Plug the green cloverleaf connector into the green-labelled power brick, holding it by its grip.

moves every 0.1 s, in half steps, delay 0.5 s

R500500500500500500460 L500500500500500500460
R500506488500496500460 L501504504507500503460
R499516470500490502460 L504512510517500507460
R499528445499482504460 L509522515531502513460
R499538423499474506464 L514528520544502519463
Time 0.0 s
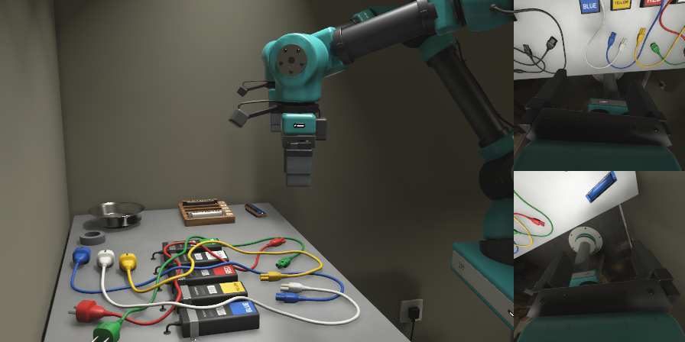C513 R514558624499600500500500600094 L519560477500600500501500600094

R499544411499470508500 L514530524550500522500
R498546409497468509500 L515530526551500524500
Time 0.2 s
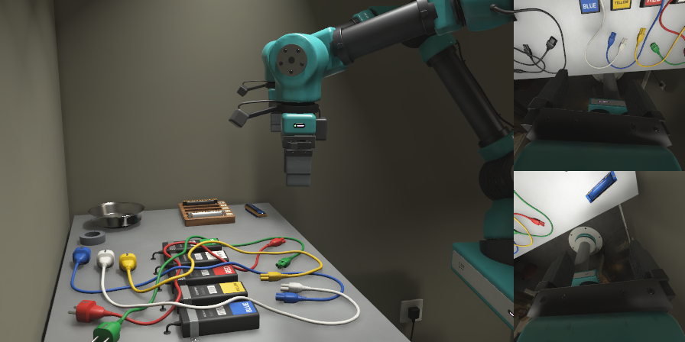C513 R514558623499600500499500600083 L519560477500600501501499600086

R498546407497468509500 L515532526553502523500
R498546407497468509500 L514530524553502523500
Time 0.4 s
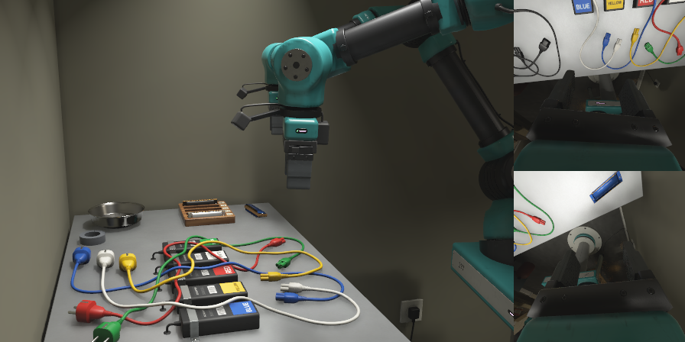C513 R514561619498600500494500600065 L519562478497599509501491600068

R498546407497468507500 L514528524553502523500
R498546409495468507500 L517528526552502521500
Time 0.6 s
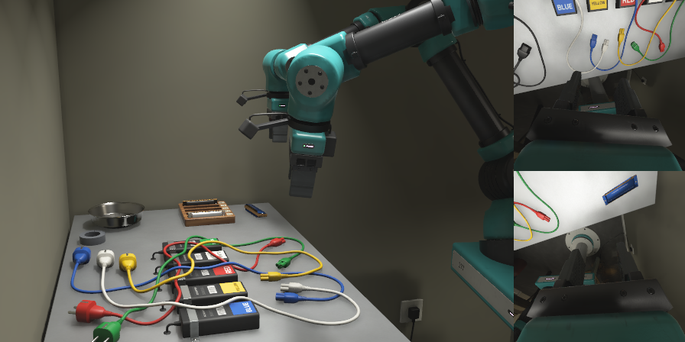C513 R514565610496600499484500599047 L521565481489596527503473596050

R500546407495470507500 L516528524554502521500
R500548407495470507500 L516526522555502523500
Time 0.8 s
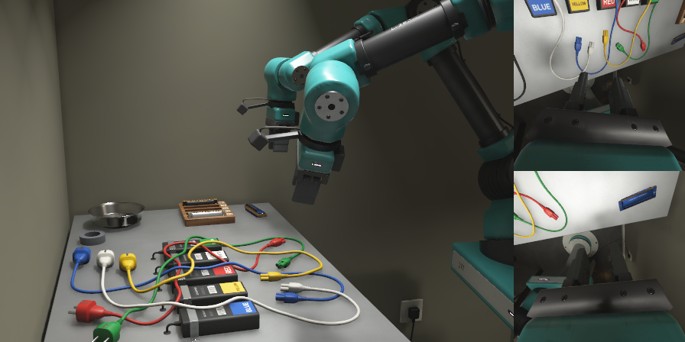C513 R514571599493600498471500596034 L523569484481587545507456589036

R498548407495468507500 L516524520553502523500
R498546407495468505500 L516524520553502523500
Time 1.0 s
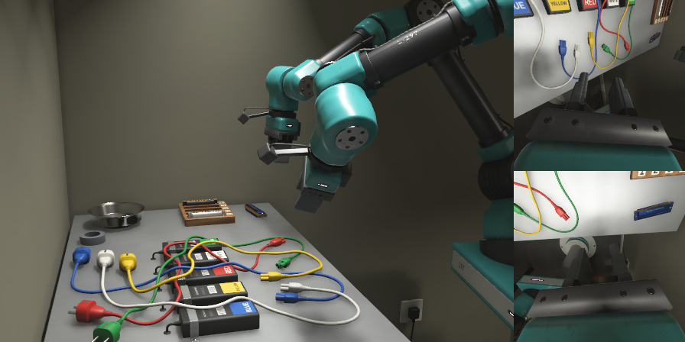C513 R514576589490599496460500592034 L524572486474575561512440579036

R500546405493468505500 L515522516548502522500
R500546407493468505500 L512518512542502519500
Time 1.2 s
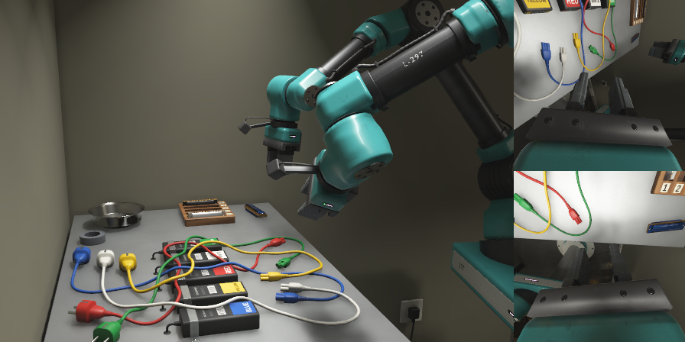C513 R514581579488599493449500586034 L526575489469560574517427566036

R501548411493470505500 L512514508535502516500
R500548415493470505500 L509514507528500511500
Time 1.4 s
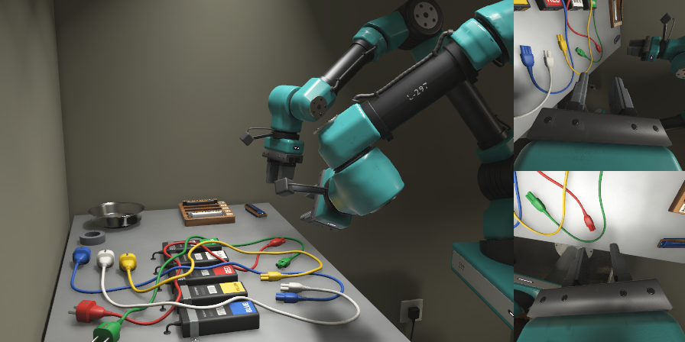C513 R514586568487599490439500579034 L528578491465541584524417550036

R499544425494476503500 L507508505517500507500
R500538439496486503500
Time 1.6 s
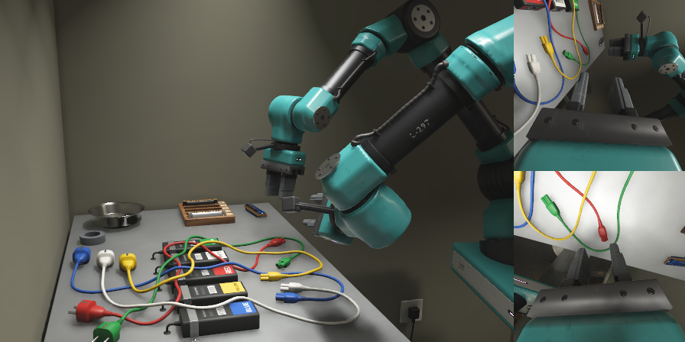C513 R514591558487598487430500571034 L529581494462521590532411534036

R500534451498494500500
R502526463 L500500500
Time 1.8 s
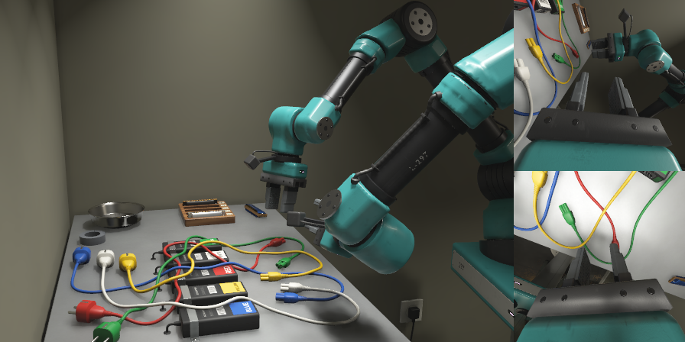C513 R514597547486598483422500562034 L531582495462506592538410521036

R500516478
R499506492
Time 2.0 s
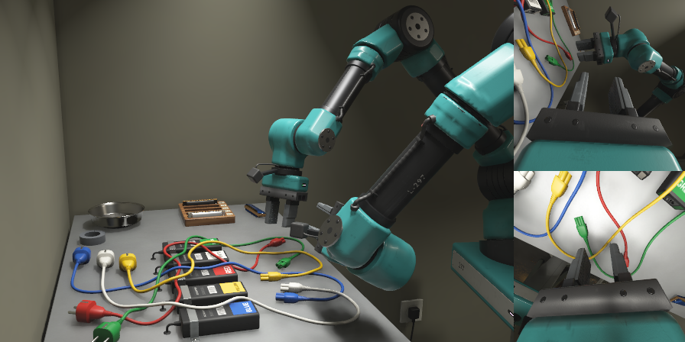C513 R514602538487597479415500553034 L532584495461496592541410513036

hold
hold
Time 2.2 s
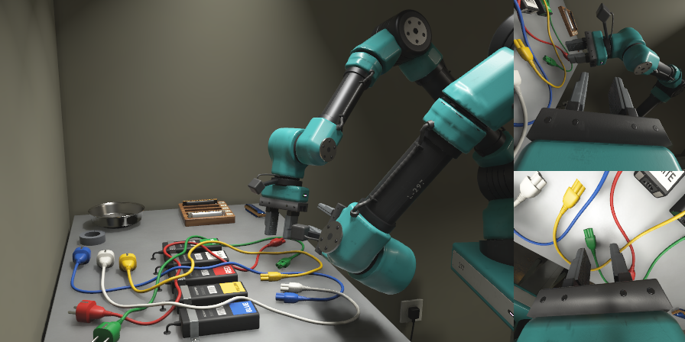C513 R514606532487597478413500550034 L532584495462494592542410512036

R500502498
R500512490
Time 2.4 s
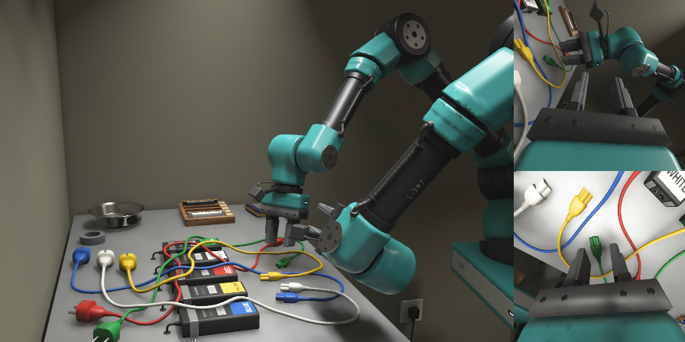C513 R514609528488597478413500549034 L532584495462494592542410512036

R499526480
R499534480
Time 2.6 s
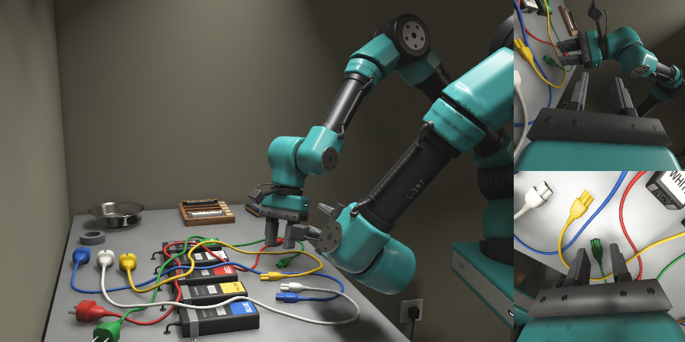C513 R514609528488597478413500550034 L532584495462494592542410512036

R499538484
R499532492
R500524498500500500466
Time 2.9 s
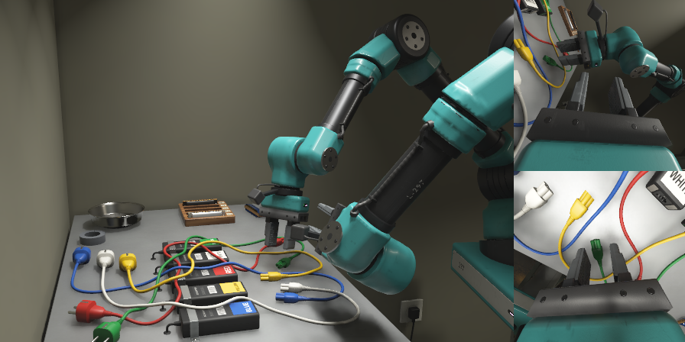C513 R514610527487597477413500550034 L532584495462494592542410512036

R500510500
R500504500
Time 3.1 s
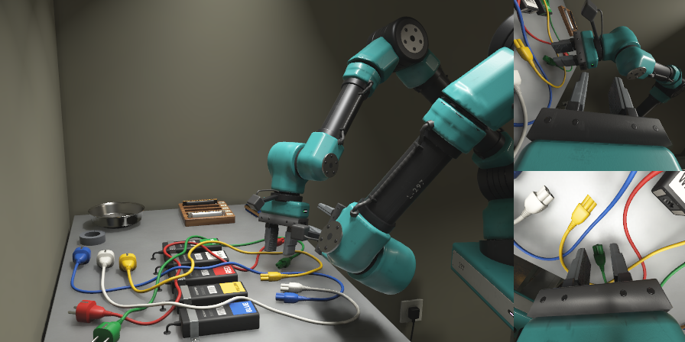C513 R514613525488597478413500550034 L532584495462494592542410512036

hold
R500498500500502500500
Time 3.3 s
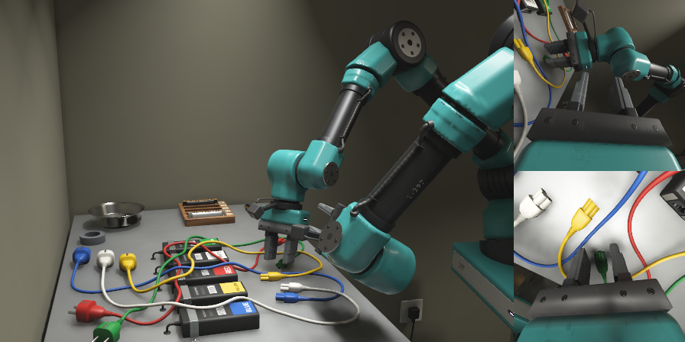C513 R514617523488597478413500550034 L532584495462494592542410512036

R500486500500506500500
R498470500498512500500
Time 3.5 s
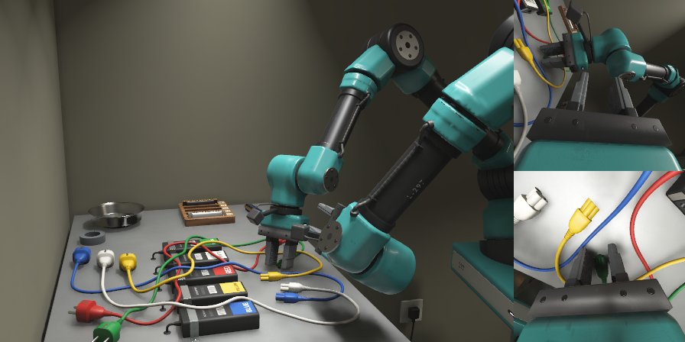C513 R514619523488597478413500550024 L532584495462494592542410512036

R498466502493522497500
R498468502487530494500
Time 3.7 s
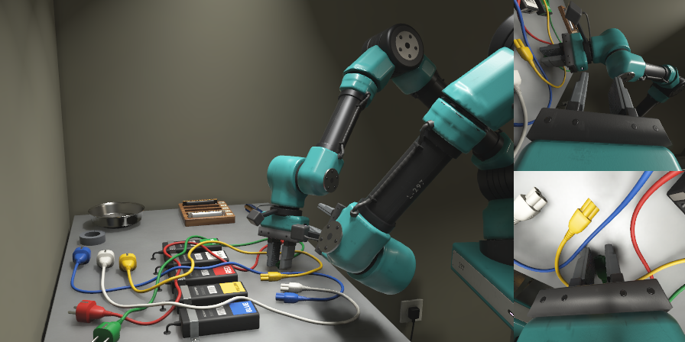C513 R514619523487597478413500550020 L532584495462494592542410512036

R496472503476522490500
R496474503465510486500
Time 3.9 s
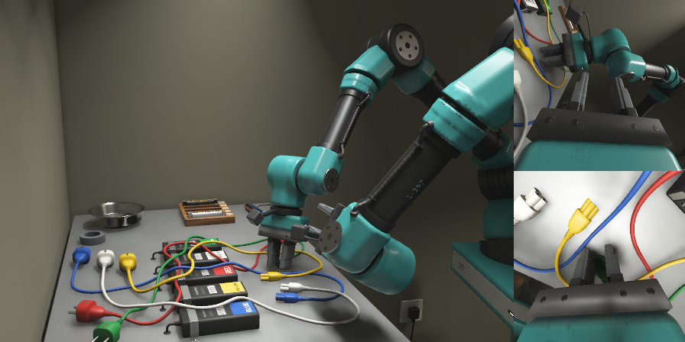C513 R514619523487597478414500551020 L532584495462494592542410512036

R496476503461504484500
R494476503457502485500
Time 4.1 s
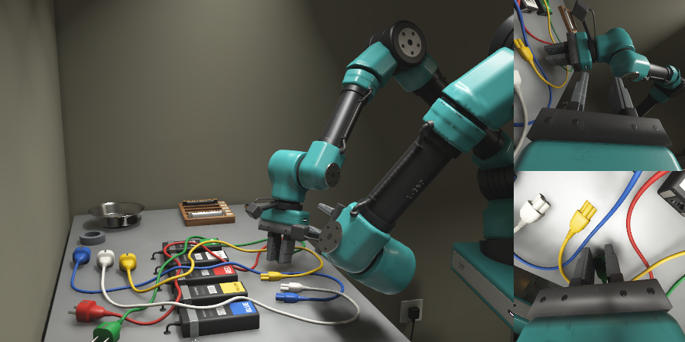C513 R513615523486596477417501556020 L532584495462494592542410512036

R493474505453504484500 L498502502
R491472508450504482500 L493506515
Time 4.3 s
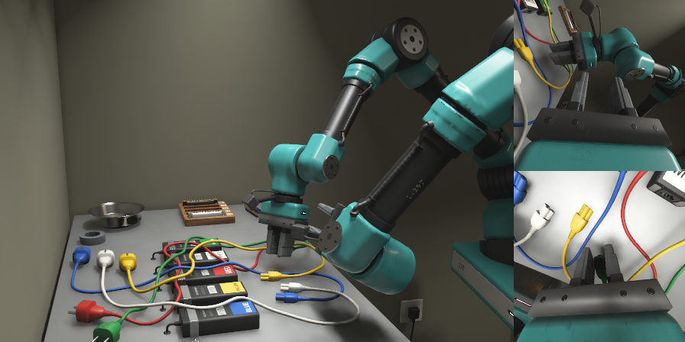C513 R513612524486595473424507564020 L532584495462494592542410512036

R488472510448502483500 L485512531
R486472515444504481500 L476520551
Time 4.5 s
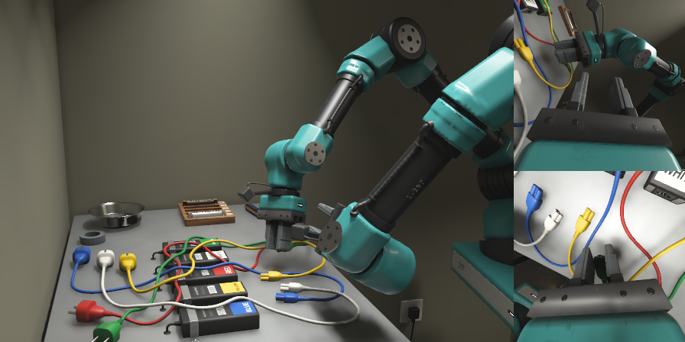C513 R513609524490591460426521564020 L532584495462494592542410512036

R485470517442504482500 L469526566
R483470519442504482500 L463528577502500500500
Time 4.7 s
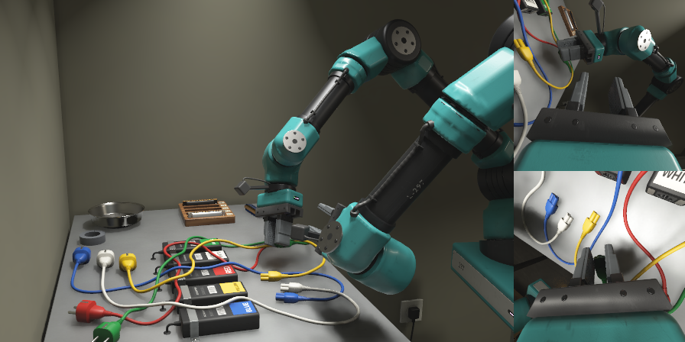C513 R512606524494584445429535561020 L532584495462494592542410512036

R485472521444504481500 L464528575
R487476520446504483500 L468522571
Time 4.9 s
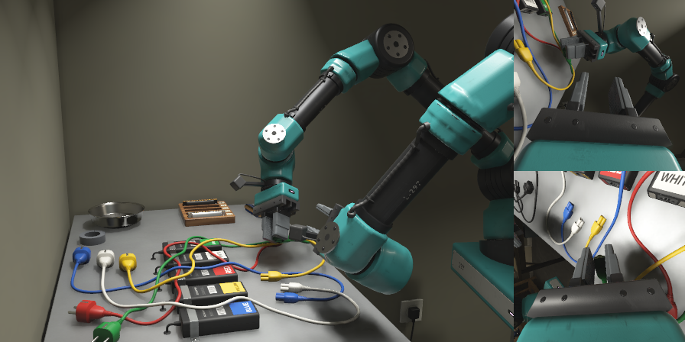C513 R511603525499572431433550554020 L531585498462494592542410512036

R485474521448504483500 L471516568
R487478518455502483500 L475512557
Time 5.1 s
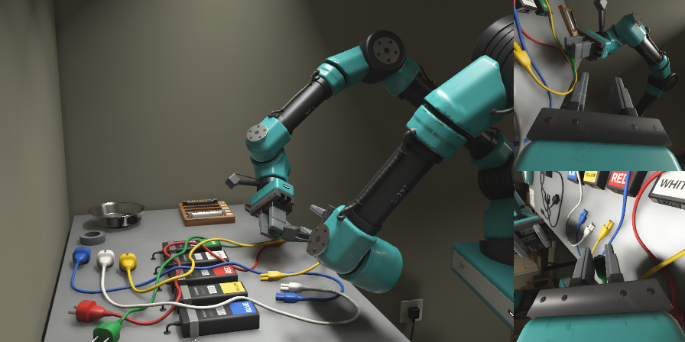C513 R510600527502556417438565543020 L528587504462494592542410512036

R489482518461502488500 L482508546
R492486514470502491500 L485504533
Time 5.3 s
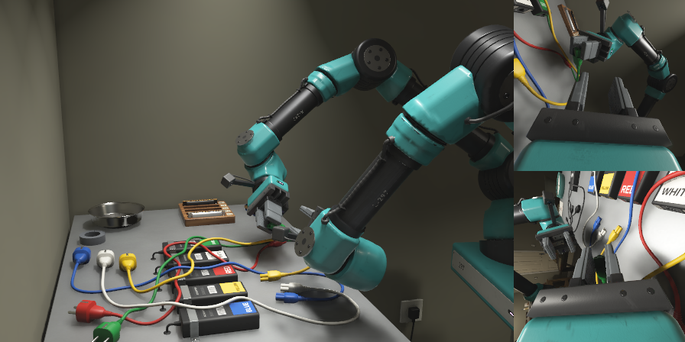C513 R508597529504538408443577529020 L524590513462494592542410511036

R493490509476502492500 L490502526
R497494505 L494502513
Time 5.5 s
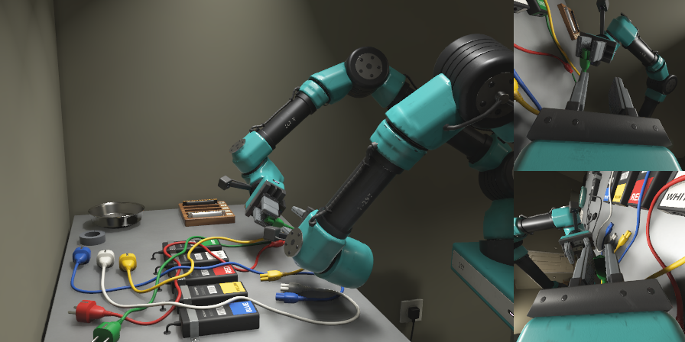C513 R507594531504519402449585514020 L520593521462494592542410511036

R500498502496500499500
hold
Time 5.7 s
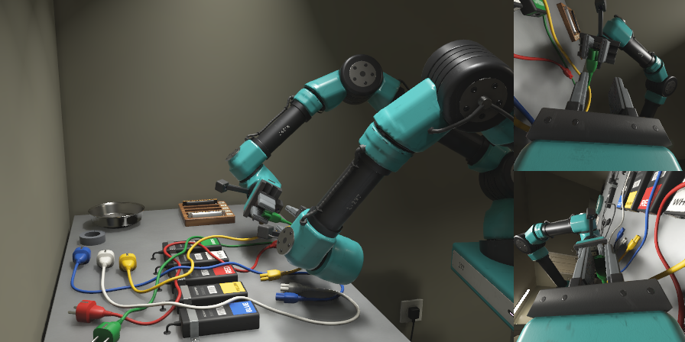C513 R505591533504503400454589501020 L518594527462494592542410511036

R500502500
hold
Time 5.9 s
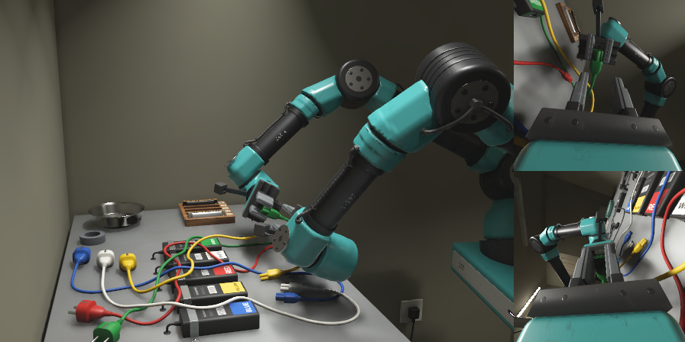C513 R504590534503493400457590492020 L516594530462494592542410511036

hold
hold
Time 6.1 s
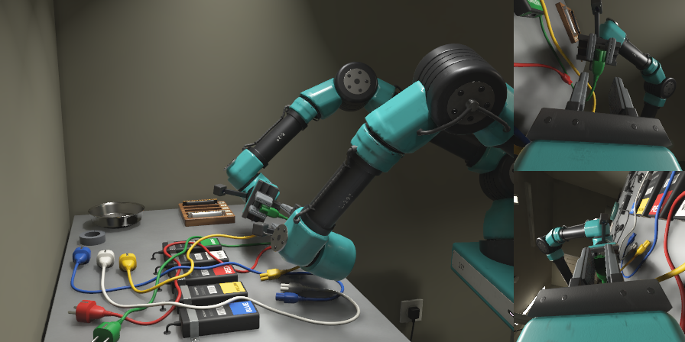C513 R504589535503489401458590489020 L516594531462494592542410511036

hold
hold
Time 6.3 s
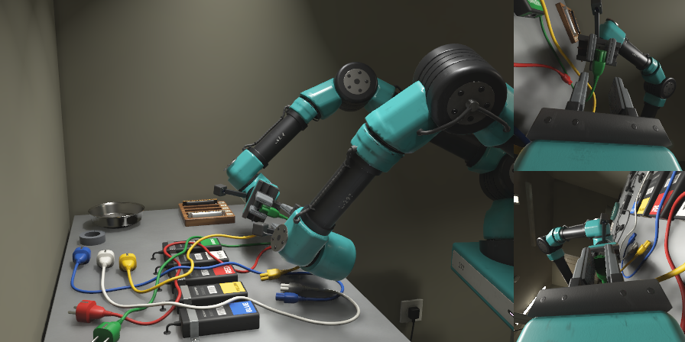C513 R504589535503489401458590489020 L516594531462494592542410511036

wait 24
L496504515
L493508528
L490506534
L490504534
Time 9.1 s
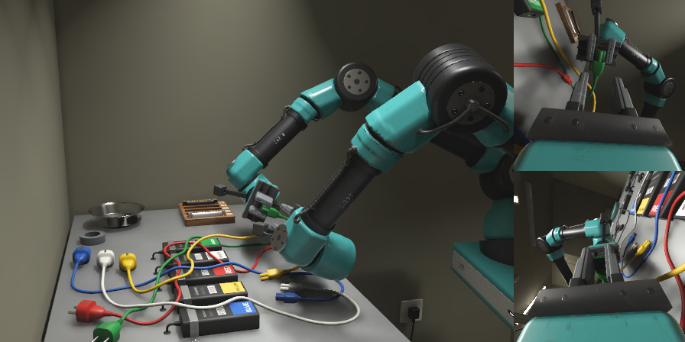C513 R504589535503489401458590489020 L516594531462494592542410511036

L491502530
L493500519
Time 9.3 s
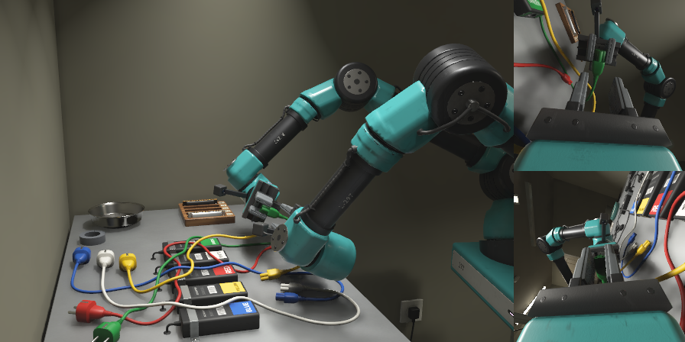C513 R504589535503489401458590489020 L516594531462494592542410511036

L495500509
hold
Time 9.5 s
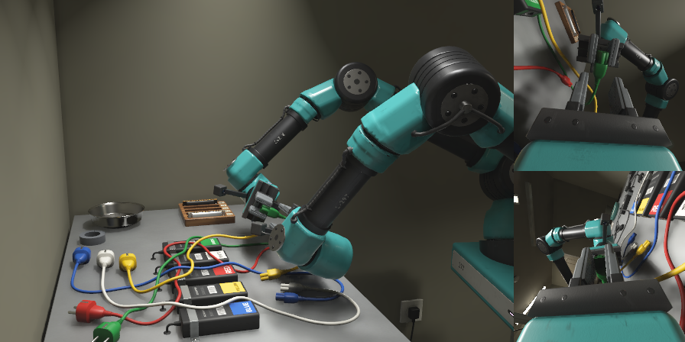C513 R504589535503489401458590489020 L515595535462494592542410511036

hold
L502500500500500500464
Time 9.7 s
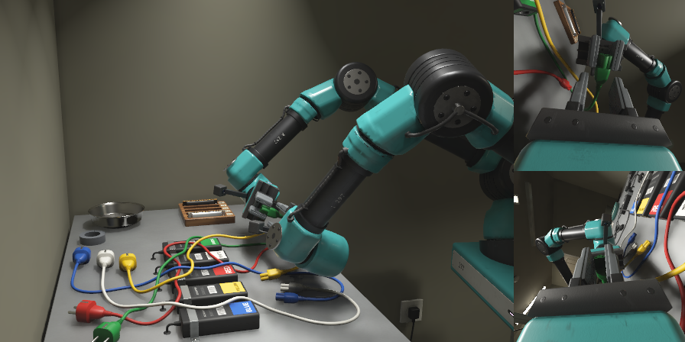C513 R504589535503489401458590489020 L514596539462494592542410511036

hold
L500500500
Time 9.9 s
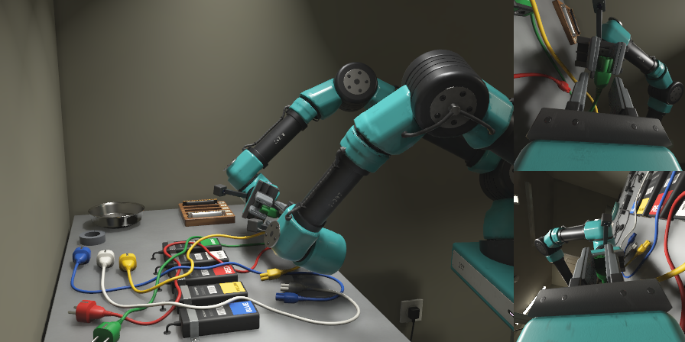C513 R504589535503489401458590489020 L513596541462494592542410511036

hold
hold
hold
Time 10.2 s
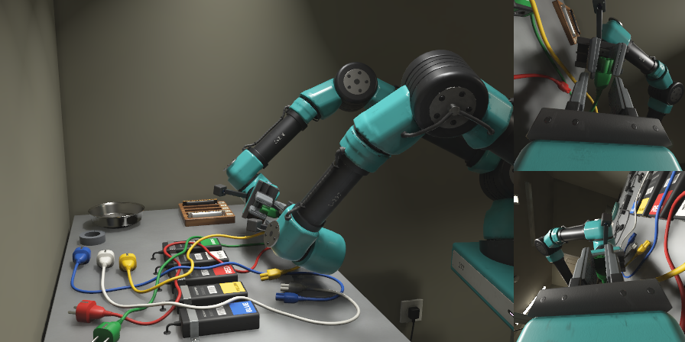C513 R504589535503489401458590489020 L513596541462494592542410511036

hold
hold
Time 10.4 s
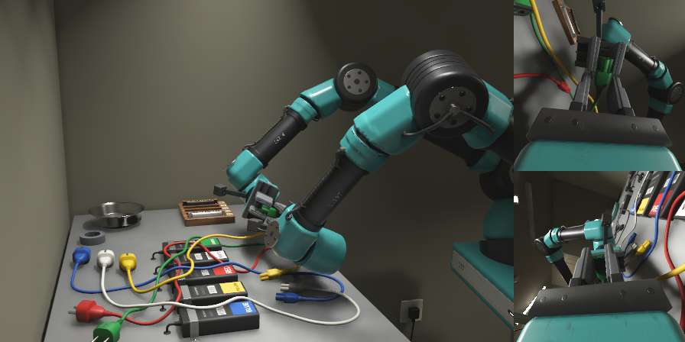C513 R504589535503489401458590489020 L513596541462494592542410511025

hold
hold
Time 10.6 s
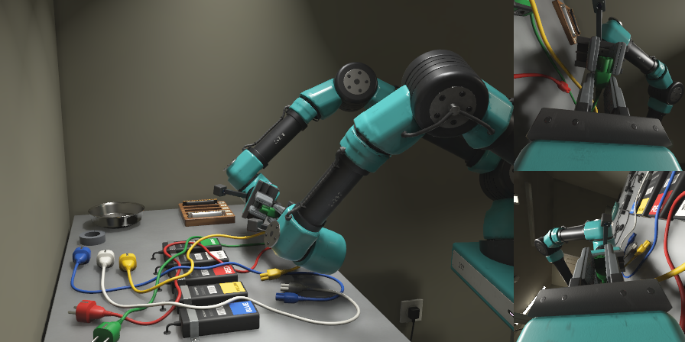C513 R504590535503489401458590489020 L513596541462494592542410511019

hold
hold
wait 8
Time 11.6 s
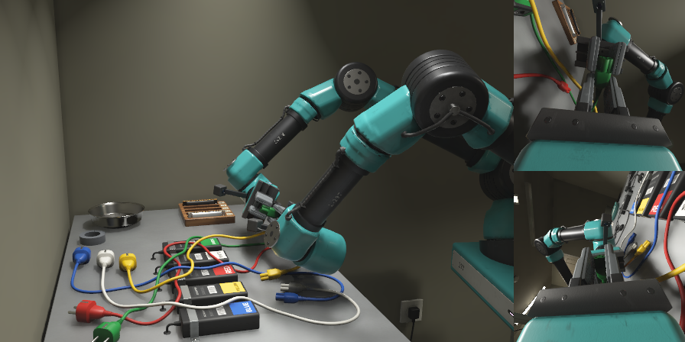C513 R504590535503489401458590489020 L513596541462494592542410511019

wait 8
R500498500500500500520
hold
hold
hold
R500502502
R501504518
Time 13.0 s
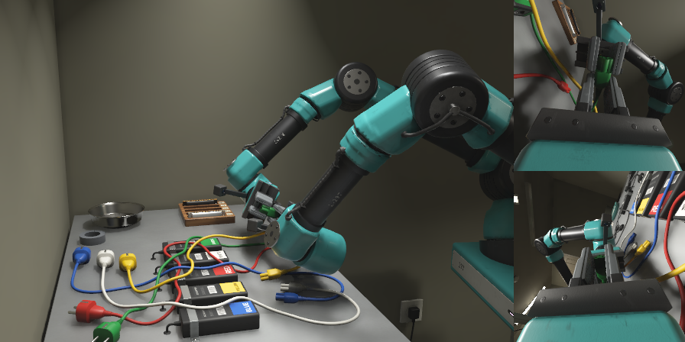C513 R504590535503489401458590489020 L513596541462494592542410511019

R501504538
R501500565 L496502503491500497500
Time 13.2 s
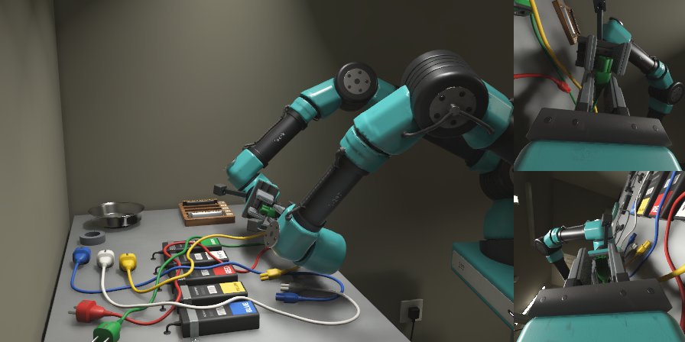C513 R504589535503489401458590489034 L513596541462494592542410511019

R502496585 L491506508478500492500
R504484597498502500500 L488510514465500486500
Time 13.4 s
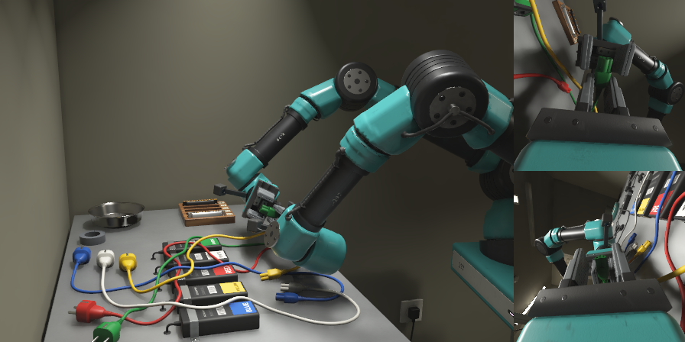C513 R504589535503489401458590489040 L513596541462494592542410511019

R508472594 L485514517452500482500
R512462595500502500500 L483516517446500479500
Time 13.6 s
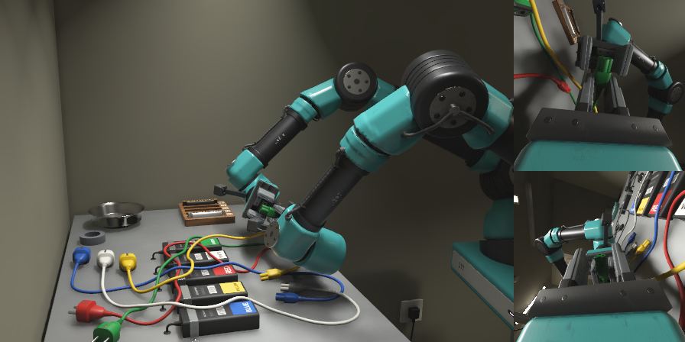C513 R504590536503489401458590489040 L513596541462494592542410511019

R514458591500504500500 L480516516444500479500
R514460579500504500500 L482512515448498481500
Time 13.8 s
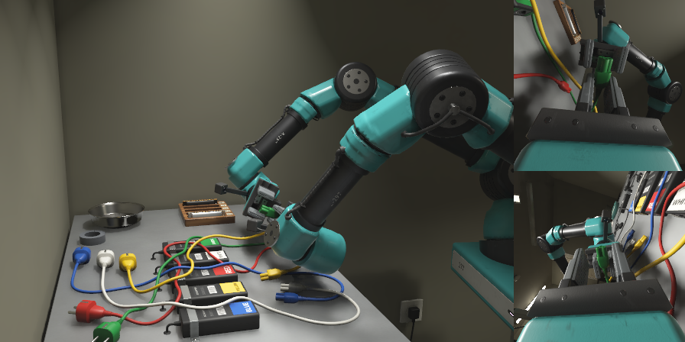C513 R504590543503489401458590489040 L512596541462496592541410513019

R511470563 L486508511455498485500
R508474556500502500500 L487510508459498489500
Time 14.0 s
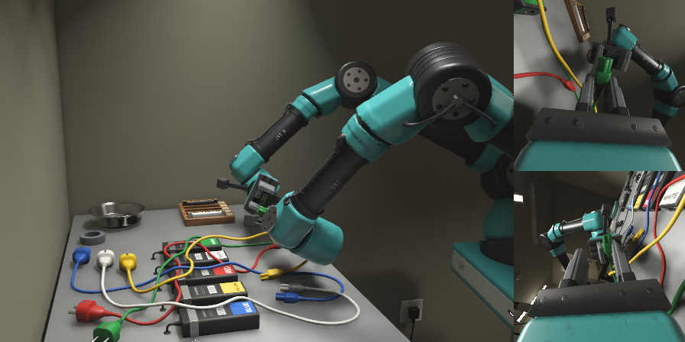C513 R504588553502489401458590489040 L511597542462510592537410524019

R507476552 L488510510461498488500
R507480543500502500500 L490508510463498488500
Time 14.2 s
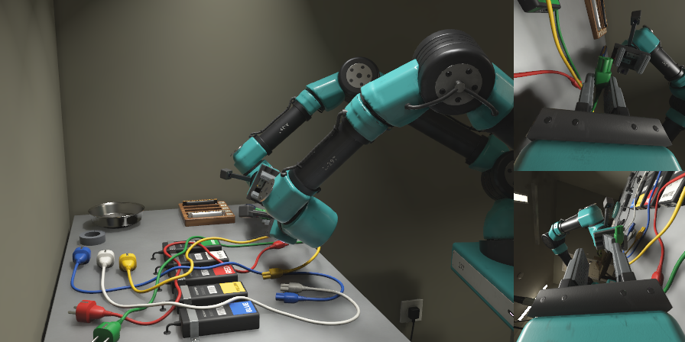C513 R505584564501489401458590489040 L509599544465531588530414542019

R504482538 L489510508463498488500
R504482534 L489510508462498490500
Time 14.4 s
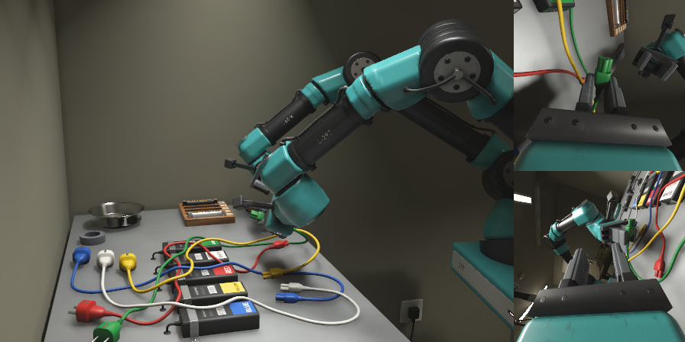C513 R507580573499489401458590490040 L507601546468550580524422558019

R505486528 L489510508460498491500
R504488524500502500500 L489512506460496491500
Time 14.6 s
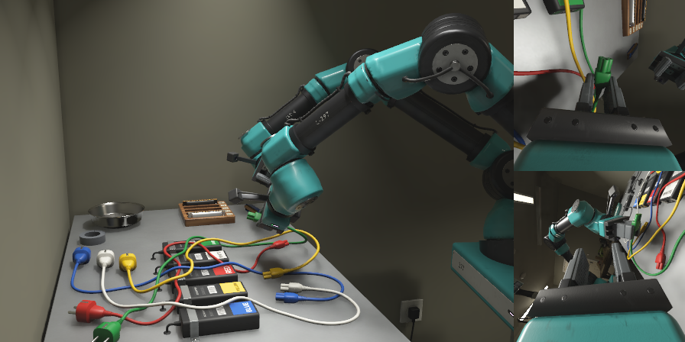C513 R508577580499489401457590490040 L506602546470563572520431569019

R503492516 L489516506456494489500
R501496506 L487516504449494488500
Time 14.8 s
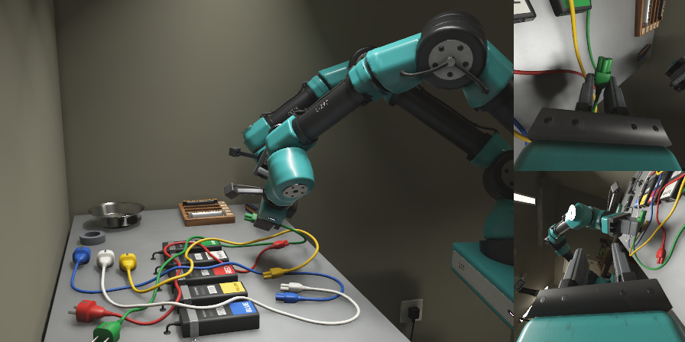C513 R509575585498489401457590491040 L505602548473573563517440578019

L483522507449494488500
L481530507458494491500
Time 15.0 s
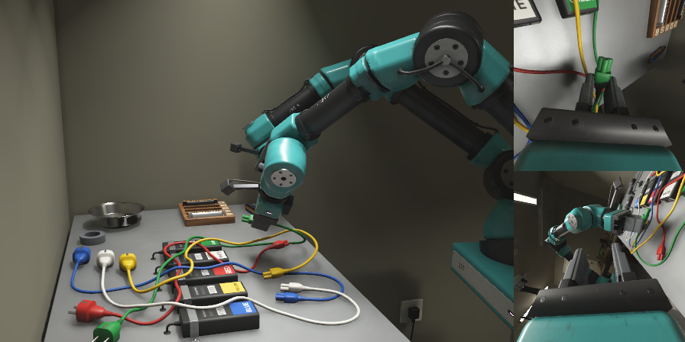C513 R509573589498489401457590491040 L503603548476582552515450586019

L483540505473496495500
L485546505
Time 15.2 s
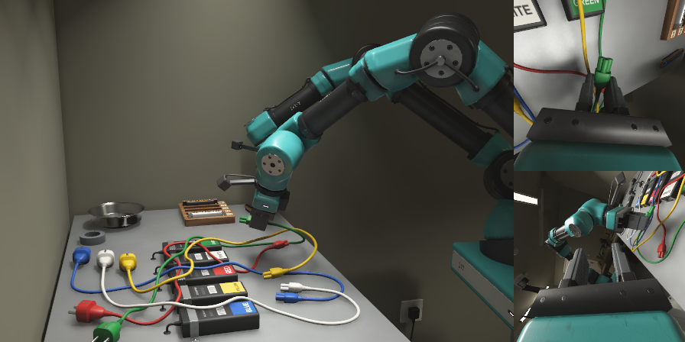C513 R509571591497489401457590491040 L502604549478590539512463592019

L489542504498488498500
L492530503500468500500
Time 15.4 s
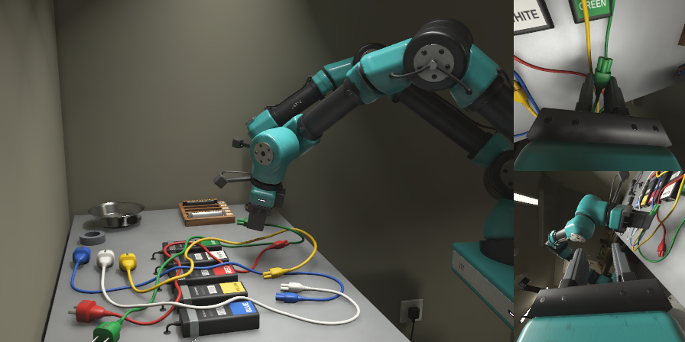C513 R510571592497489401457590491040 L500606550482596522509480597019

L494518503500458500500
L495510505500458500500
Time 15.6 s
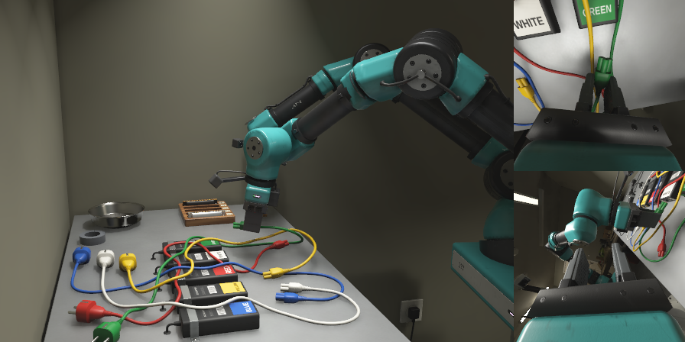C513 R510571592497489401457590491040 L498609551485599506507495600019

L496506503500472500500
L498502500500488500500
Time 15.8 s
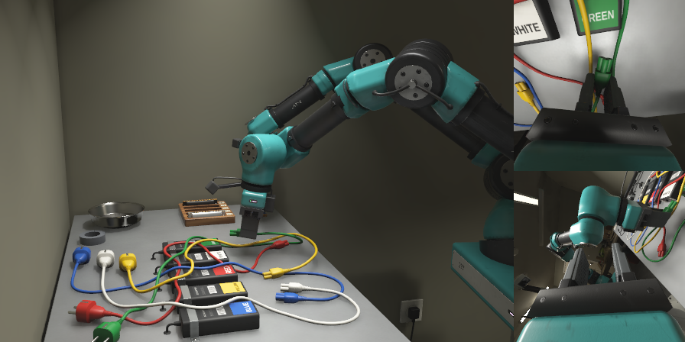C513 R510571592497489401457590491040 L496613551486599501506500600019

hold
hold
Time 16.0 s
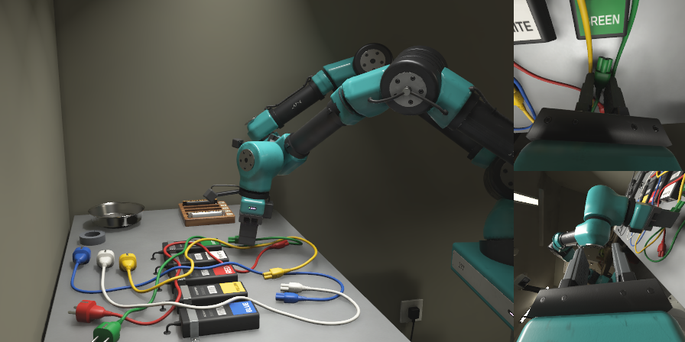C513 R510571592497489401457590491040 L495617552486599499494500600019

L492506501
L486512500
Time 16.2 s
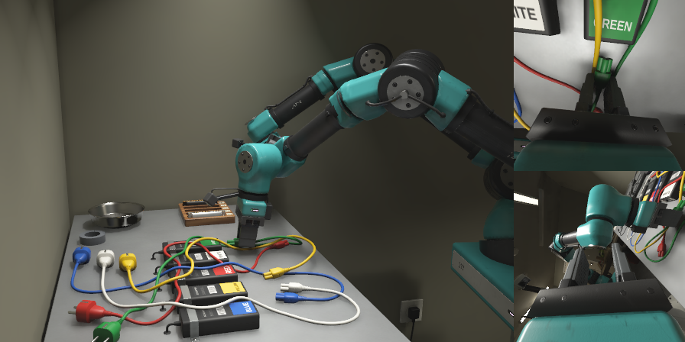C513 R510571592497489401457590491040 L495618552487599497478500598019

L486512498
L486506498
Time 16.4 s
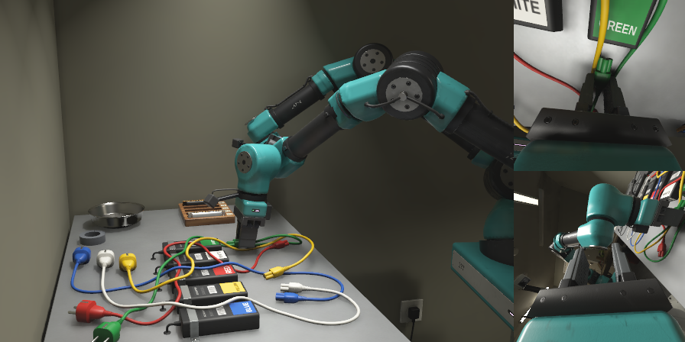C513 R510571592497489401457590491040 L495618552487599497473500596019

L487504498
L489502498
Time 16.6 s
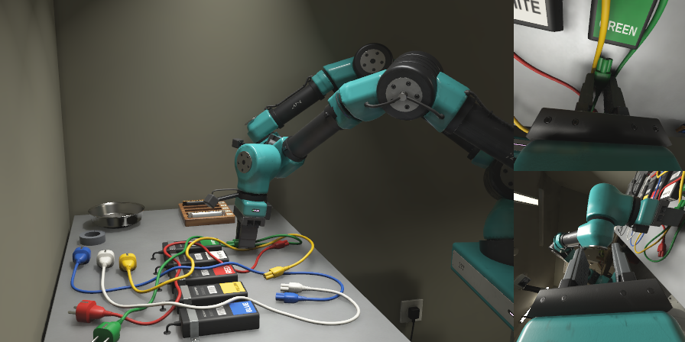C513 R510571592497489401457590491040 L495618552487599497473500596019

L489502496
L487502496
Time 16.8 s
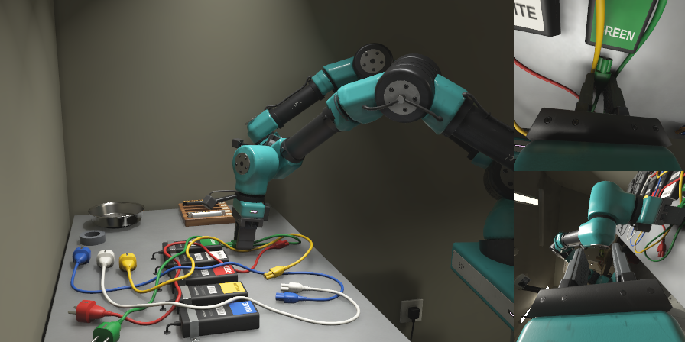C513 R510571592497489401457590491040 L493620553487599496473500596019

hold
hold
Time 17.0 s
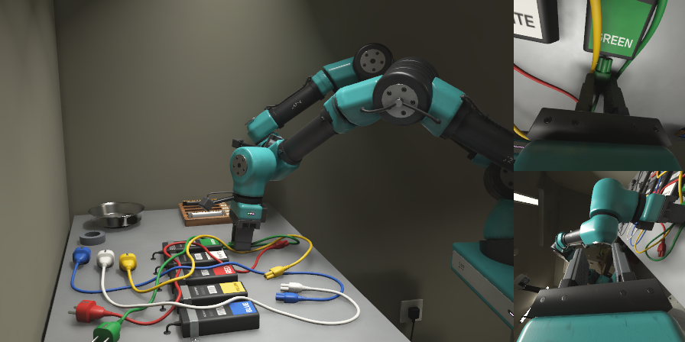C513 R510571592497489401457590491040 L492620552487599496473500596019

L496502499
hold
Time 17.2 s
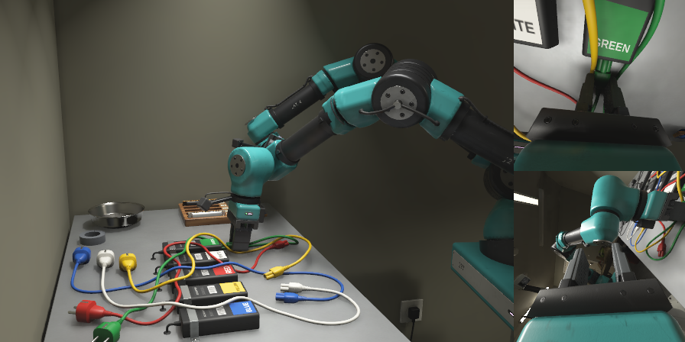C513 R510571592497489401457590491040 L491620552487599497473500596019

hold
L491502497
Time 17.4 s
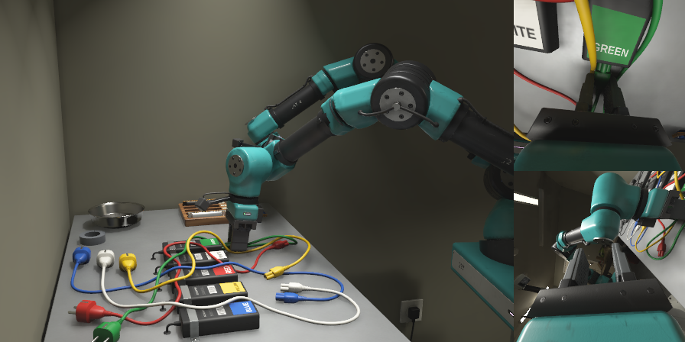C513 R510571592497489401457590491040 L490620552487599497473500596019

L485502496
L483502495
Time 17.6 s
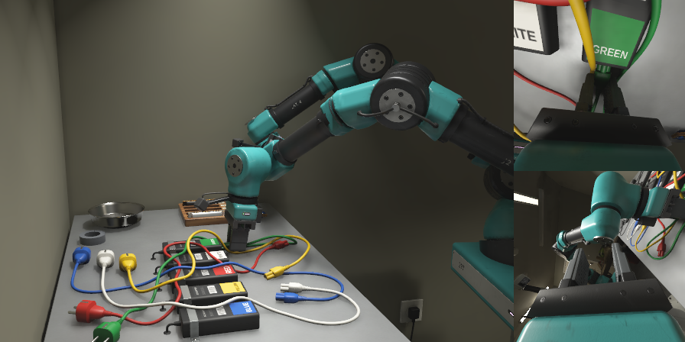C513 R510571592497489401457590491040 L489620552487599497473500596019

L481502495
L479502494
L479500494
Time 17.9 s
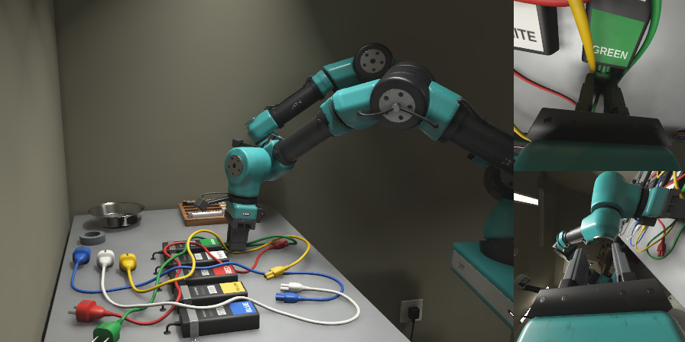C513 R510571592497489401457590491040 L489620552487599497473500596019

L481500493
hold
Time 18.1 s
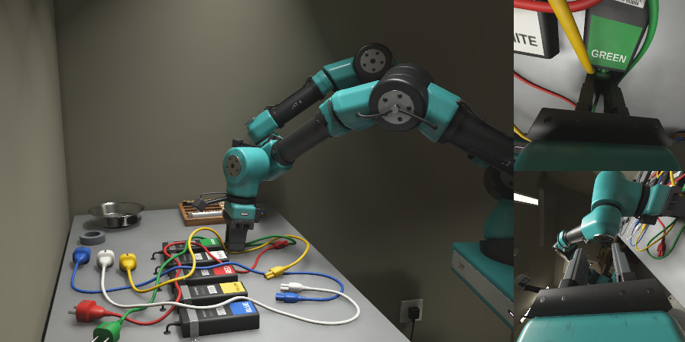C513 R510571592497489401457590491040 L488620552488599496473500596019

hold
L493500497
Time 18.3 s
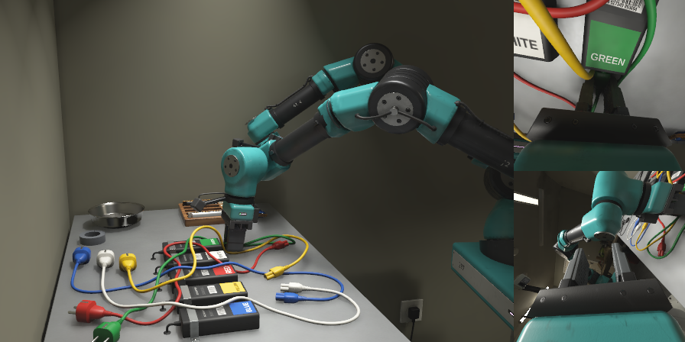C513 R510571592497489401457590491040 L488620551488599496473500596019

L500500500
R500500502 L502500500
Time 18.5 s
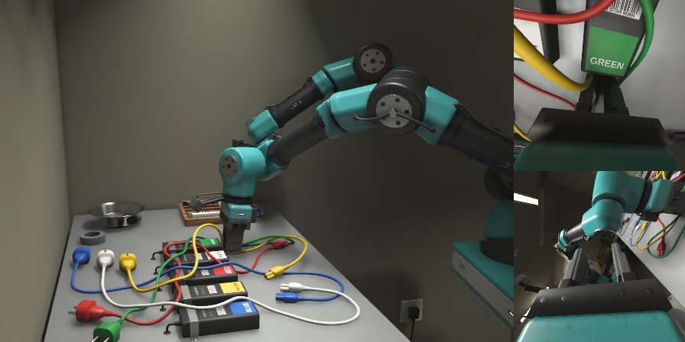C513 R510571592497489401457590491040 L487620551489599497473500596019

L504500499
R500500500
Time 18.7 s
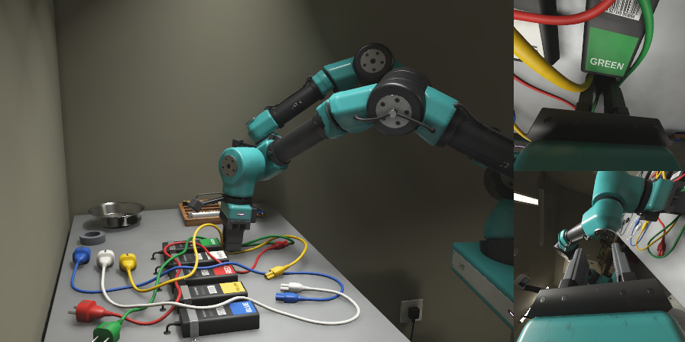C513 R510571592497489401457590491040 L487620551489599497473500596019

hold
hold
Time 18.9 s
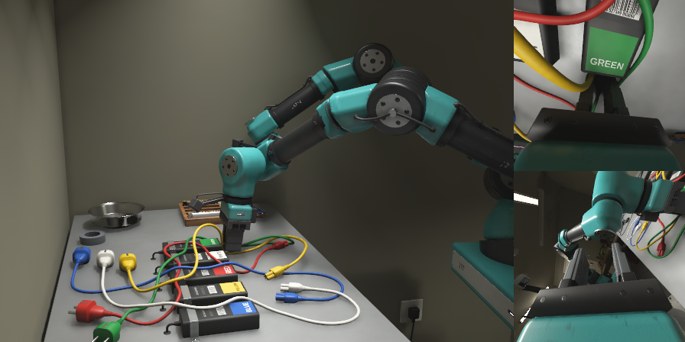C513 R510571592497489401457590491040 L487620551488599497473500596019

hold
L500500500
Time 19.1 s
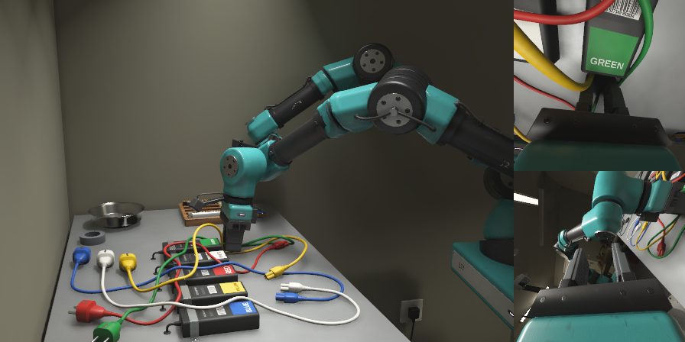C513 R510571592497489401457590491040 L487620551487599497473500596019

hold
hold
hold
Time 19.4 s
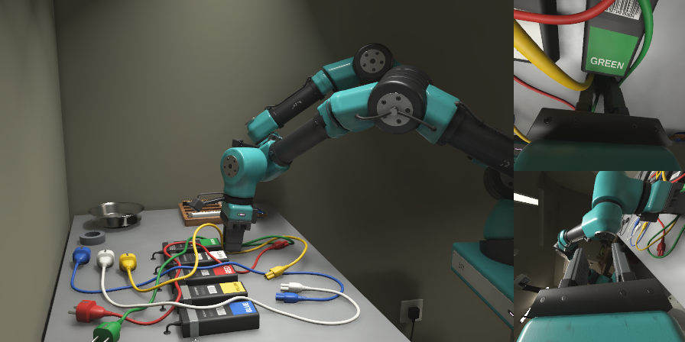C513 R510571592497489401457590491040 L487620551487599497473500596019

L500500500500500500517
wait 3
R500500500 L500494500
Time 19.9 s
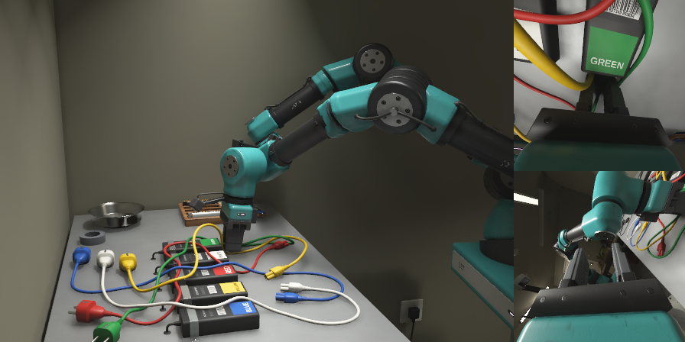C513 R510571592497489401457590491040 L487620551487599497473500596019

L504474499
L508452501498500500524
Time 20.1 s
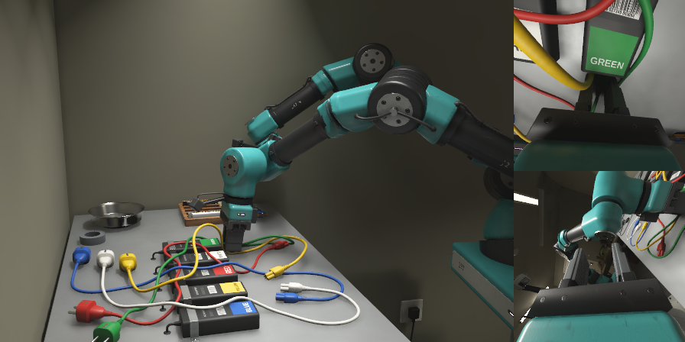C513 R510571592497489401457590491040 L487620551487599497473500596025

L515432504
L521426506500500500500
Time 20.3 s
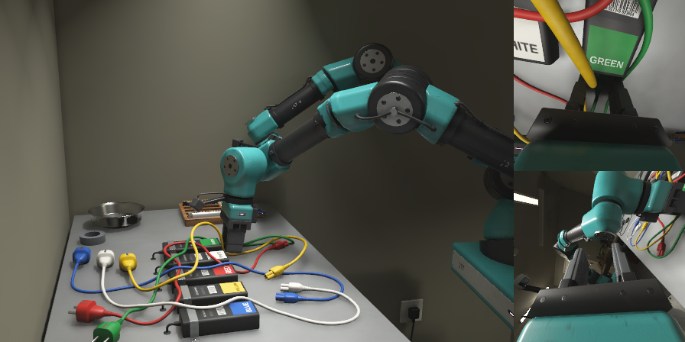C513 R510571592497489401457590491040 L487620551487599497473500596036

L523428506
L523442506
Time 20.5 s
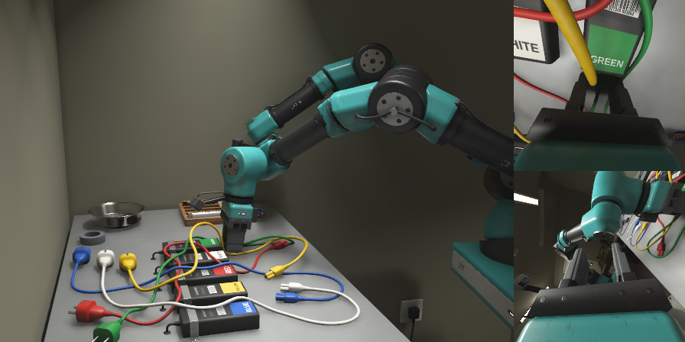C513 R510571592497489401457590491040 L487619551487599497473500596036

L519454505
L513470504
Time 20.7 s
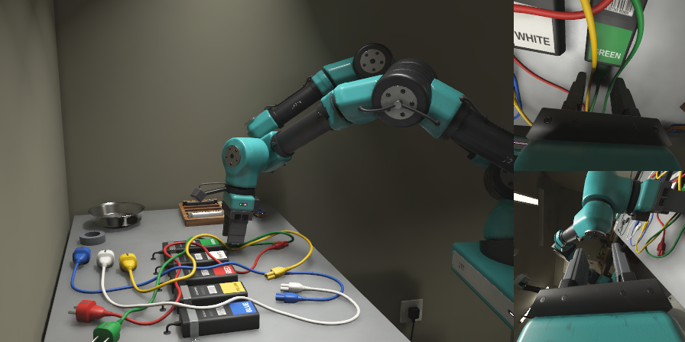C513 R510571592497489401457590491040 L488613551487599496473500596046

L507486503
hold
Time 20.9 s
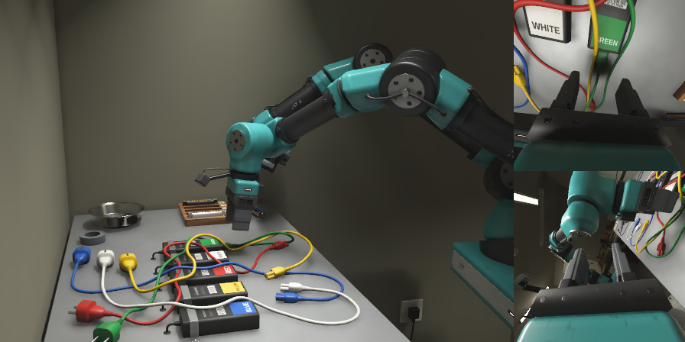C513 R510571592497489401457590491040 L491604552487599496473500596060

L500500500
hold
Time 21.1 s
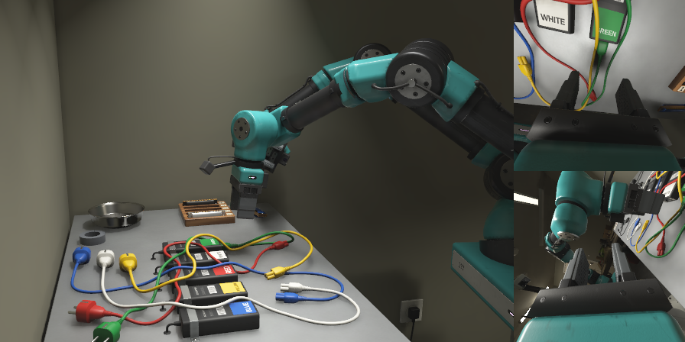C513 R510571592497489401457590491040 L493598553487599496473500596060

hold
hold
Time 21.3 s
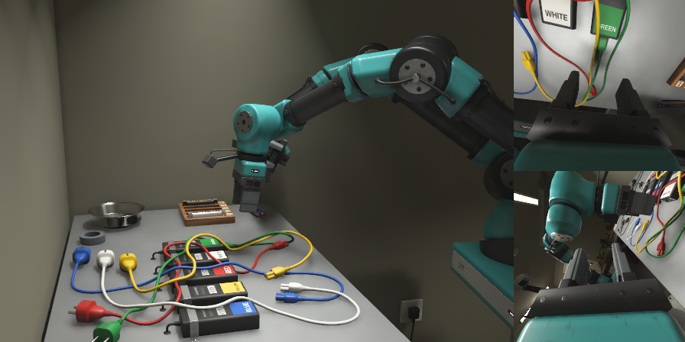C513 R510571592497489401457590491040 L494595553487599496473500596060

hold
hold
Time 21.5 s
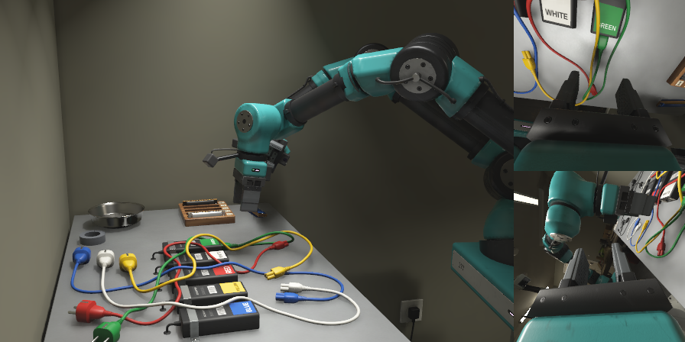C513 R510571592497489401457590491040 L494595553487599496473500596060

hold
hold
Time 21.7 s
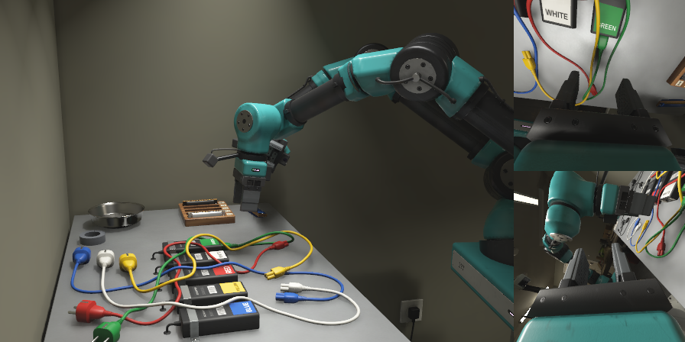C513 R510571592497489401457590491040 L494595553487599496473500596060

hold
hold
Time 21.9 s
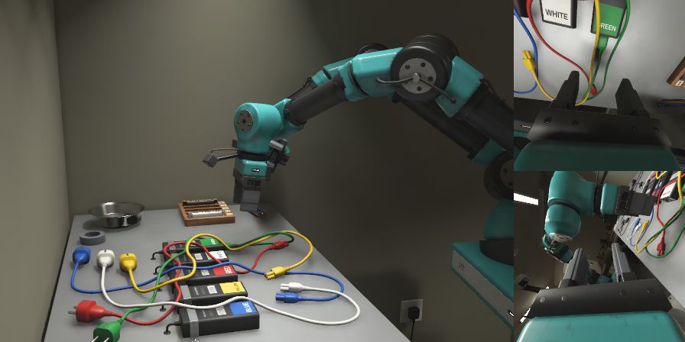C513 R510571592497489401457590491040 L494595553487599496473500596060

hold
hold
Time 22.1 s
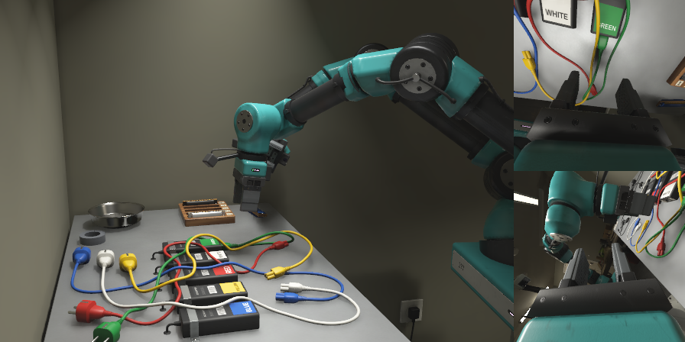C513 R510571592497489401457590491040 L494595553487599496473500596060

done
